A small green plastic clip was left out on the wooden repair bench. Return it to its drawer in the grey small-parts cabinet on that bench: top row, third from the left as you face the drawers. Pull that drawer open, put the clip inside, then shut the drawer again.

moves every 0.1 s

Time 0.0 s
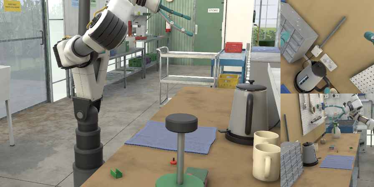C513 R554499605596529504508487401175t500404700i583548700m417548700e476511521

R499499502
B500503500
B499512500
B498524500
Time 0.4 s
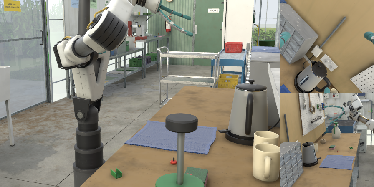C513 R555499606596529504508488401175t500404700i583548700m417548700e476511523

B497537500
B497547500
B496555500
B496561500
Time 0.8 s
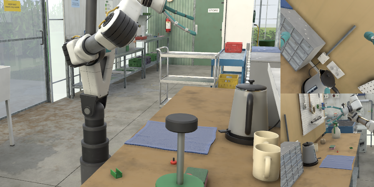C513 R562499628595529504508487401175t500404700i583548700m417548700e484509543

B496564500
B496565500
B495564500
B495561500
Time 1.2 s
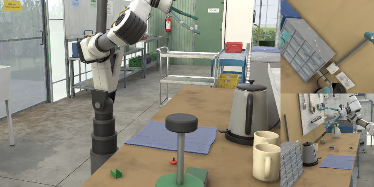C513 R570499655596529504508487401175t500404700i583548700m417548700e491510568

B496556500
B497549500
B497540500
B498529501
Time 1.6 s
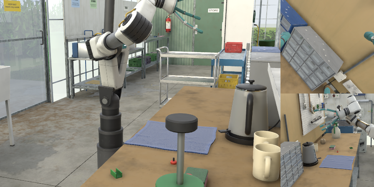C513 R576499675595529504508487401175t500404700i583548700m417548700e496511588

B499518501
hold
hold
hold
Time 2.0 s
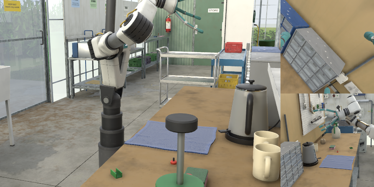C513 R577499676596529504508487401175t500404700i583548700m417548700e497511591

hold
hold
hold
hold
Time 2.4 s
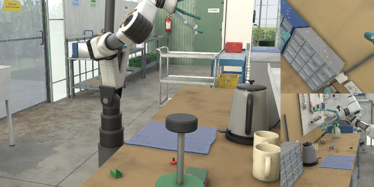C513 R577499676596529504508487401175t500404700i583548700m417548700e498511592

hold
hold
hold
R505508502503503499500t500501500i499500500m501500500
R511518503506506498500t500507500i494497500m506497500
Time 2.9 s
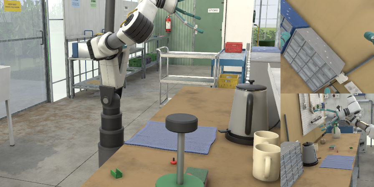C513 R577499676596529504508488401175t500404700i583548700m417548700e499511593

R520532503510510498500t500512500i490494500m510494500
R526540503513513497500t500511500i490494500m510494500
R529546504516515497500t500511500i491494500m509494500
R530548504516516496500t500511500i491494500m509494500
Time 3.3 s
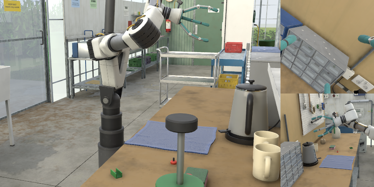C513 R586513676596526494493503400148t500419700i570540700m430540700e506517596

R531548504517517496500t500511500i491495500m509495500
R531548504517517496500t500511500i490495500m510495500e525517518
R531548504517516496500t500511500i490495500m510495500e519502518
R531547503516516496500t500511500i490494500m510495500e516488519
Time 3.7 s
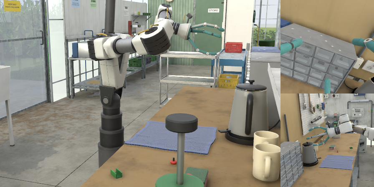C513 R597530676595524480474524407118t500435700i557533700m443533700e517524603

R531547503516516496500t500511500i490494500m510494500e518486522
R531546503516516497500t500511500i490494500m510494500e520486526
R527541503514514497500t500511500i490494500m510494500e519488524
R522532502511511498500t500512500i490494500m510494500e514490522
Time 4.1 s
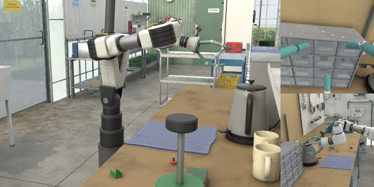C513 R608547676591525467459543420088t500450700i544525700m456526700e524519613

R513520501507507499500t500512500i490494500m510494500e508494513
Rt500512500i490494500m510494500e502495506
Rt500512500i489494500m511494500
Rt500513500i489494500m511494500
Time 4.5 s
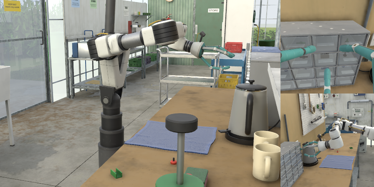C513 R611552675589526463454548425057t500466700i531518700m469518700e526516617

Rt500513500i489494500m511494500
Rt500512500i489494500m511493500
Rt500506500i495497500m505497500
R499498502t500503500i495497500m505497500
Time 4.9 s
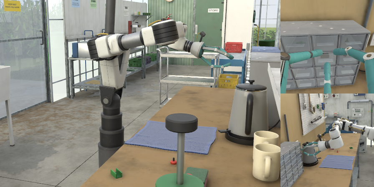C513 R611552675589526463454548425027t500482700i518511700m482510700e526516617

R499497504t500506498i493496498m507496498
Rt500502499i498499499m502499499
Rt500499500
Ri502501501m498501501
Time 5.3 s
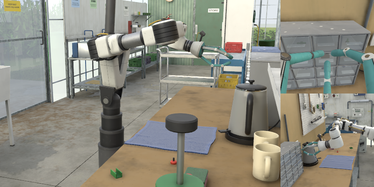C513 R611552676589526463454548425020t500484699i514509699m485509699e527516617

hold
hold
R507501499e498496499
R517502496e498490501
R528504491500500499500e498492500
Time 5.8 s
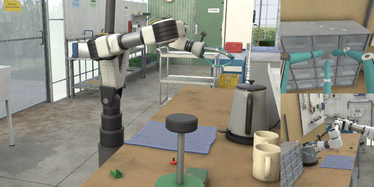C513 R614552675589526463454548425022t500483699i515509700m485509700e526514618

R534506490
R534507489
R530505491
R524503493500500500500
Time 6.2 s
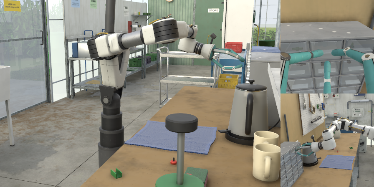C513 R626555671589526463455548425022t500483699i515509700m485509700e527515618

R518502496
R511501498
R505500499
hold
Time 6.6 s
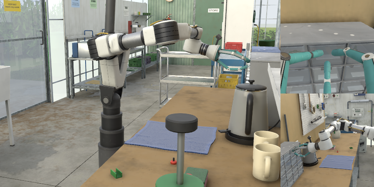C513 R631555669589526462454548425022t500483699i515509700m485509700e527517618

hold
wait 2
R499499502
Rt500504500i496497500m504497500
hold
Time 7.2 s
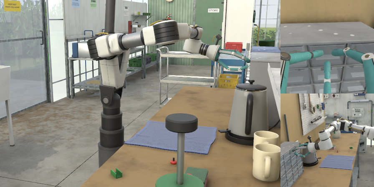C513 R631555669589526463455548425019t500484699i514508700m486508700e527517618

Rt500504500i496497500m505497500
Rt500504500i495498500m505498500
Rt500504500i495498500m505498500
Rt500504500i495498500m501500500
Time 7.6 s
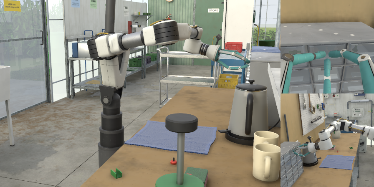C513 R631555669589526463455548425007t500490699i508505700m491505700e527517618

Rt500504500i496497500
Rt500504500i495497500m500500499
Rt500504500
Rt500506498i491495496m510494496
Rt500518492i476486487m526485488
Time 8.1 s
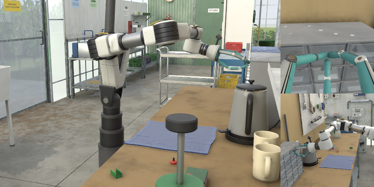C513 R631555669589526463455548425000t500496699i504503700m491505699e527517618

Rt500523488i469482481m533481483
R497499503t500522489i469482481
R492499504t500523489i467481480m533481482
R484499507m534481481
R475499509t500526487i463479476m538479478
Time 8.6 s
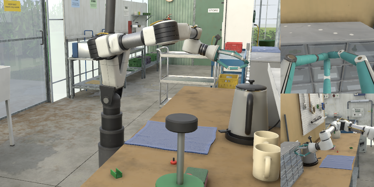C513 R629555670589525462455548425000t500497697i504502700m492504699e527516618

R466499513t500529485i459477473m541477475
R459499515t500530484i457475471m543476473e496483502
R455499516e496468510
R453499517m543475473e496461516
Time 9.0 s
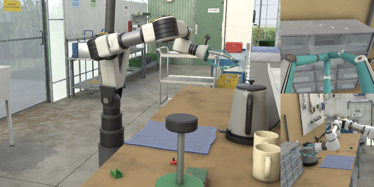C513 R616555674589525463455549425000t500498697i504503700m492505699e526511619

R457499516e496462518
R466499513e496466519
R477499509e496474514
hold
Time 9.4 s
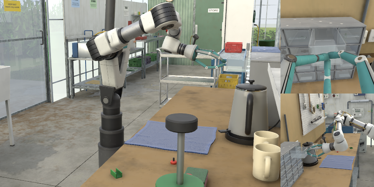C513 R603555678589525463455548425000t500499696i504503700m492505699e525498626

hold
hold
hold
R499499502t500525488i462478475m539477477e498497500
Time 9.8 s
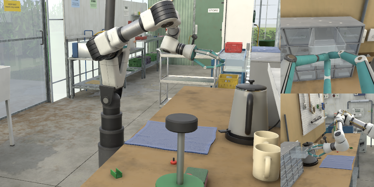C513 R602555678589525462455548425000t500499696i504503700m492505699e525497627

Rt500510496i480488488m522487489e497493502
Rt500492502i501500498m502498498
Rt500486503i510505500m494503500
hold
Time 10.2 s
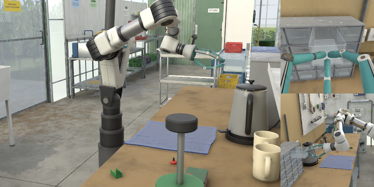C513 R602555679589526463455548425011t500488699i510505699m489507699e524495628

R497498502m494503501
R488497504m498501500e496489505
R479496506500501500500e494478512
R474495504502503500500m501500500e492474515
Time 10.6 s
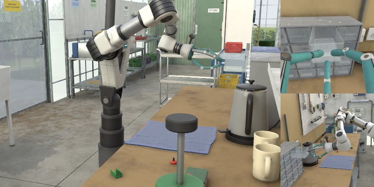C513 R598555679589526462454549425019t500485699i514508700m486508699e524492630

R474497498504505501500m501500500e490475513
R477501486506509502500e488479504
R479503476509513503500e489490492
R479505468511516504500e488496483
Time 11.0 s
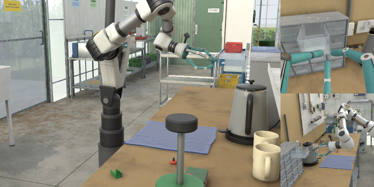C513 R589555674584531455445554436019t500485699i514508700m486508699e520484633

R479505464513518504500e484494481
R478505461513518505500e481495479
R478505462513519505500e481498474
R477506460513519505500e478496474
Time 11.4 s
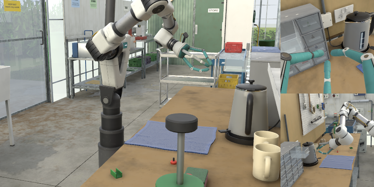C513 R581559659570544444430559459019t500485699i514508700m486508699e514483625

R477506458513519504500e475497474
R476506457512519503500e474501469
R474507456512520503500e474509464
R474508453511520502500e472512462
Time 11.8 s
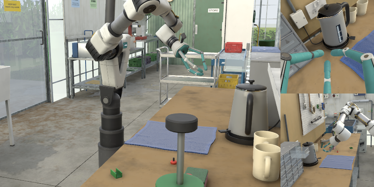C513 R571562642554555437422560485019t500485699i514508700m486508699e505483615

R473508451511521502500
R472508449510521501500
R471508448510521501500
R470510446509521501500
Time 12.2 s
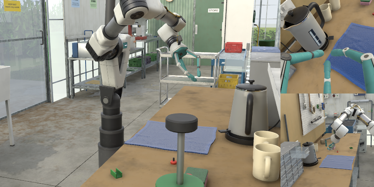C513 R560566623537565433421559514019t500485699i514508700m486508699e493488601

R469510445508521500500e457520465
R469510445507520500500e456520469
R469509446506520499500
R469510446505520499500
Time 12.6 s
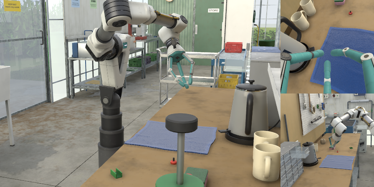C513 R548571603520571432427557538019t500485699i514508700m486508699e478495589

R469510445504519499500
R469511445503519499500e456526479
R469510445502519498500e456525482
R469510445501519498500e458525485
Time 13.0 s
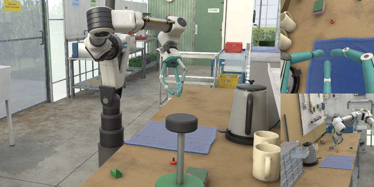C513 R536575583506574433440556556019t500485699i514508700m486508699e463504582

R469510445501518498500e459529487
R469511445500518498500e462531489
R468511445500518498500
R468510445500518498500
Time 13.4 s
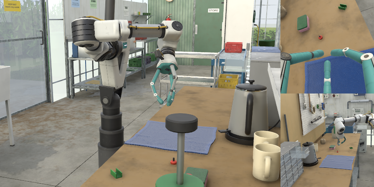C513 R524579563493575434455557569019t500485699i514508700m486508699e449514578

R469510445501518497500
R469510444501518497500
R469511444500518498500
R469513444500518498500e480516500
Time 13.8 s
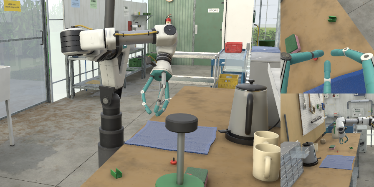C513 R512584543480576438473557578019t500485699i514508700m486508699e438523576

R469517446500517498500e485514500
R470521447500516498500
R470525449500515498500
R472531451500514498500
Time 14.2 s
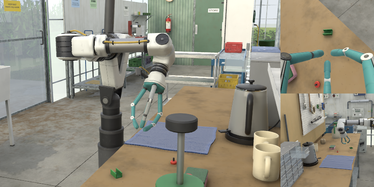C513 R500592524470577444491556582019t500485699i514508700m486508699e434528577

R474534455500512498500
R478533463500510499500
R483528472500507499500e502509498
R489517484e501507499
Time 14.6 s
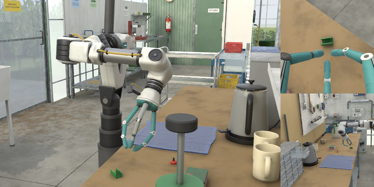C513 R493604511465578449502556583019t500485699i514508700m486508699e434531576

R495507494e499506499
hold
hold
hold
hold
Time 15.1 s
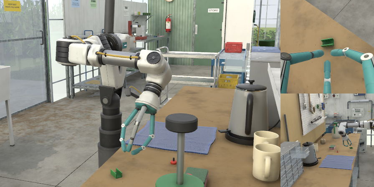C513 R492605510465578448502556583019t500485699i514508700m486508699e434532576

hold
R494503495
R488507487
R482512480
R481514477499500500500
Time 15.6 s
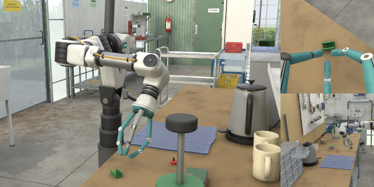C513 R489608506465578449502556583019t500485699i514508700m486508699e432533576

R484516481
R488519486
R492519492
R495517497
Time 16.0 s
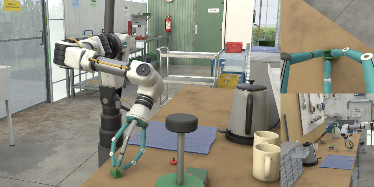C513 R484615499464578448502556583019t500485699i514508700m486508699e432535576

R498510500
hold
hold
hold
R499499502t500503500i497499500m502499500
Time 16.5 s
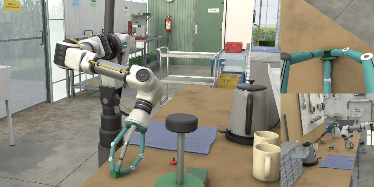C513 R484618499465578448502556583019t500485699i514508700m486508699e432535576

R499500501t500505500i496498500m504498500
Rt500505500i496498500m504498500
R500500501t500505500i496497500m504497500
R500499502t500505500i496497500m504497500
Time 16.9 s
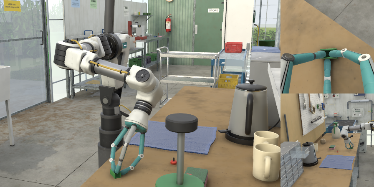C513 R484618499465578448502556583008t500490700i509505700m490506699e433535576

Rt500505500i495498500m504497500
Rt500499500i495498500m499500500
R499497502t500502499i498500499m502499499
R499491501t500510496i490495495m512493495
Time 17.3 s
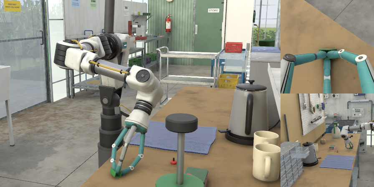C513 R484618499465578448502556583004t500492700i506502700m490505700e433535576

R499483501t500518493i480489490m522487490
R499475502t500522490i473485486m528483485
R499472502500500501500m527484486
R499479502
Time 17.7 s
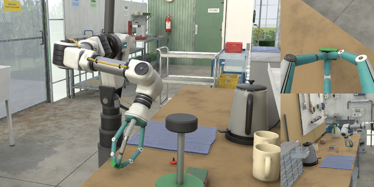C513 R484612499465578448502556583000t500496698i504502698m493504699e431535577

hold
R499496502
hold
hold
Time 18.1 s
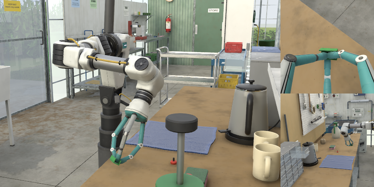C513 R484609499464577448501556583000t500496698i504502698m493505699e431535577

R505484508500499500500
R510471515500498500500
R518458525500496500500
R523454533500493501500
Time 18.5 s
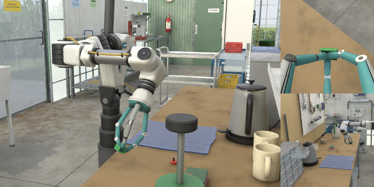C513 R488600504466578447499556583000t500496698i504502698m493505699e430534577

R528455539500490503500
R531459544500487503500
R534464547500485504500
R535469550501484504500
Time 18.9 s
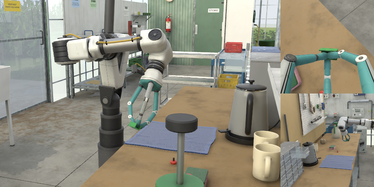C513 R500586519472576442483556581000t500496698i504502698m493505699e431531577

R535473551501483504500
R536475551501482504500
R536476551501481504500e517484500
R537476552500481504500e521481500
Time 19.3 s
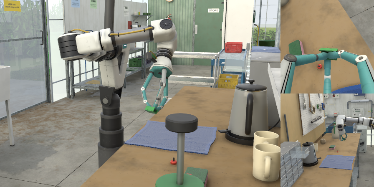C513 R514577536482576437462554575000t500496698i504502698m493505699e437527576

R537475552501481504500e523483500
R536476552501482504500e526482501
R536476551501482504500
R536476551501481504500
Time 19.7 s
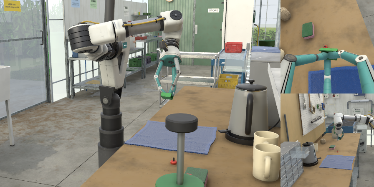C513 R528569554493575435443551565000t500496698i504502698m493505699e447520576

R536476551501481504500
R536476551501481504500
R536476550501481504500
R537476550501481504500e530476510
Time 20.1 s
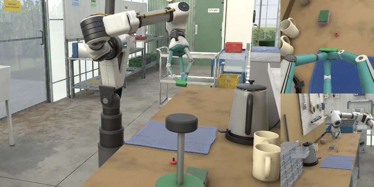C513 R542561572505576435427547550000t500496698i504502698m493505699e458512579

R537477551501481503500e529470514
R537477551501481503500e528469516
R536478551501481504500e529475516
R536479551501481504500e530480516
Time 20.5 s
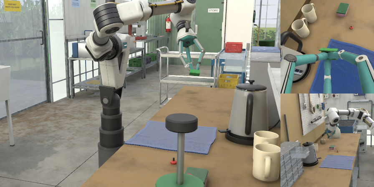C513 R556553589516577438415543532000t500496698i504502698m493505699e470501584

R537480551501481504500e530483516
R538480551501480504500e530484518
R538481551501480504500e530487518
R538482551502480504500e529488519
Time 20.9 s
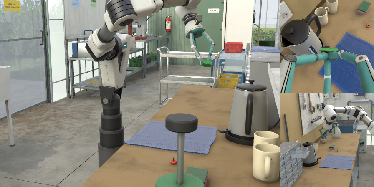C513 R571547607526579444408538511000t500496698i504502698m493505699e482495591

R538483551502480504500e530490520
R538484551502480504500e529491521
R539485551502480504500e530493522
R539486551502479504500e530495523
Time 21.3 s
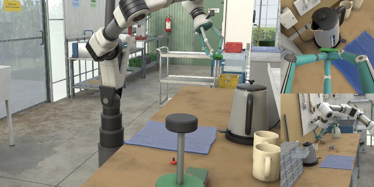C513 R586542626533582454406532489000t500496698i504502698m493505699e494490600

R539487551502479504500e530497523
R539488551502479504500e530498525
R539488551502479504500
R540490552502479505500
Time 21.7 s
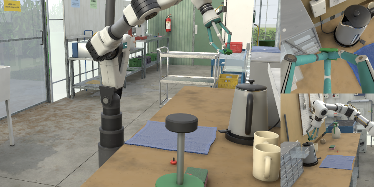C513 R600538644539585465410527466000t500496698i504502698m493505699e505489610

R540491551502479505500
R540493551503480504500
R538499547502481504500
R536507541502483503500
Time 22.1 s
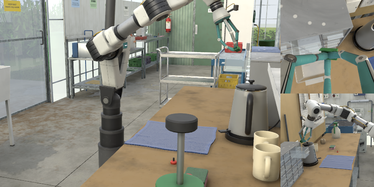C513 R615537662540589477419523446000t500496698i504502698m493505699e517490622

R533519532501486503500
R529529524501490502500
R523533514501494501500
R517532507501497500500
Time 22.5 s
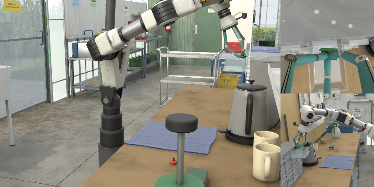C513 R625548670540590483425521437000t500496698i504502698m493505699e526496629

R512527502
R509524500500499499500
R507520499
R506518499
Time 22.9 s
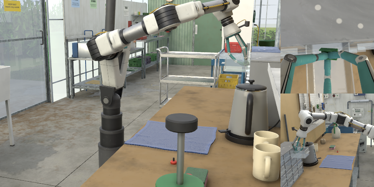C513 R629556670540590484426522436000t500496698i504502698m493505699e528501629

R504511499
R501505500
hold
hold
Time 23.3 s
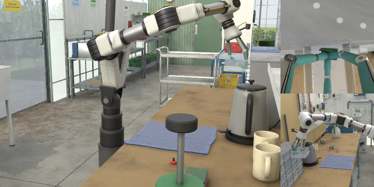C513 R629559669540590484426522436000t500496698i504502698m493505699e529503628

R499499502
hold
hold
hold
R500499502
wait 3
Rt500515494i481489490m520487490
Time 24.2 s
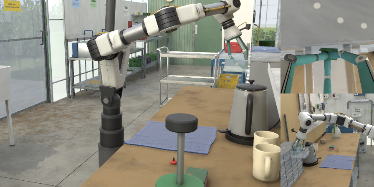C513 R630559669540590484426522436000t500496698i504502698m493505699e529503629

Rt500505498i493496497m507496497
Rt500499500i501500500m499500500
Rt500499500i501501500m499500500
R499498501t500499500i501501500m499500500
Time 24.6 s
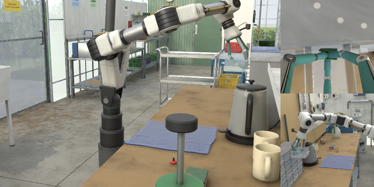C513 R630559669540590484426522436003t500494698i506503699m491506700e529503629

R498496501t500498500i501501500m499501500
R497488502t500494500i505503500m496502500
R494478504500500499500t500493500i506504500m495503499
R485470507499500496500t500494501m496502500
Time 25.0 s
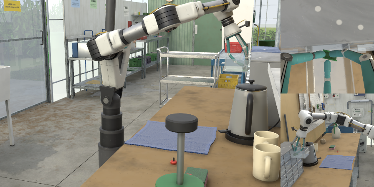C513 R629554670541590484426522436015t500487699i511507699m486508699e528502629

R473468510497500494500i503502501m499500500
R458469514496499490500
R447473518495499487500t500499500m501499500
R441482520494499485500
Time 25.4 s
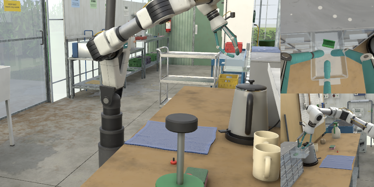C513 R615544674553583480430529434018t500485699i513508700m486508699e520494623

R440492520494500486500
R450504517495500488500
R463513513496500490500
R478522509497499493500
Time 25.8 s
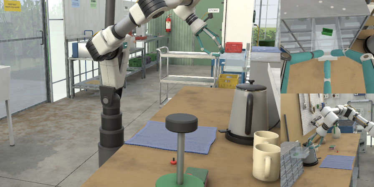C513 R599545679565572475435535432018t500485699i513508700m486508699e513488618

R490526505497499495500
R504523501498500497500
R515516497499500498500
R526508493
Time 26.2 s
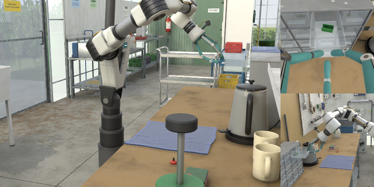C513 R601552679568568474437537431018t500485699i513508700m486508699e514490618

R534502490
R544500487
R551499485
R551499485
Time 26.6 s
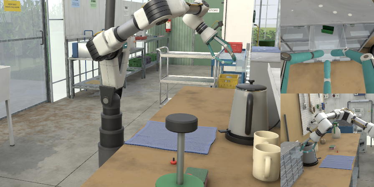C513 R617552674568569474437536431018t500485699i513508700m486508699e518494619

R545499486
R533498490t500499501
R523498494
R515498497
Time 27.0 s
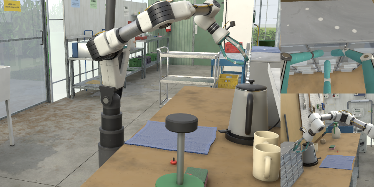C513 R629552670568569474437536431019t500484700i513508700m486508699e521498621

R511499498
R506499499t500500499
R503499500
Rt500499500
hold
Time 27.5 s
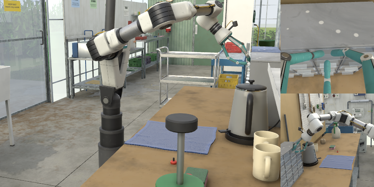C513 R631552669568569475438537431017t500486699i513508700m486508699e522499621

Rt500498501
R498498500t500494501i503501499m497502500
R489494503t500487501i508504499m493504500
R477488508t500479501i512507500m488507500
R461481514500500501500t500478500i514508500m486508500e486482495
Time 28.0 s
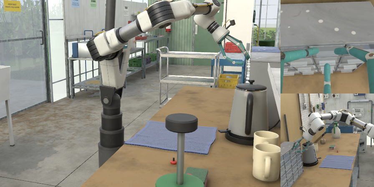C513 R627550670568568474437537431044t500468700i523514699m477514700e521498620

R449476518501500502500t500488500i512507500m488507500
R443473520501500503500t500497500i507504500
R444474519501501503500t500502500
R453479516500501503500
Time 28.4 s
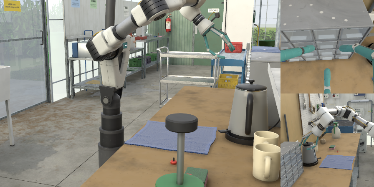C513 R607542676567570475436536432063t500462700i532519699m467519699e514490618

R465484513
R480490508500500502500
R491495504
hold
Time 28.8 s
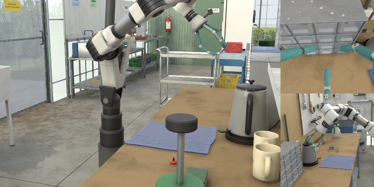C513 R600539679565572475436535432063t500462699i532519699m467519699e512486618

hold
hold
hold
hold
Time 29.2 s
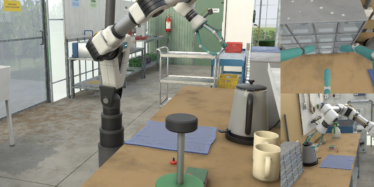C513 R600539679565572475436535432063t500462699i532519699m467519699e512486618

hold
hold
hold
hold
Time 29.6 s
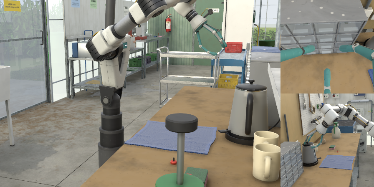C513 R600539679565572475436535432063t500462699i532519699m467519699e512486618

done
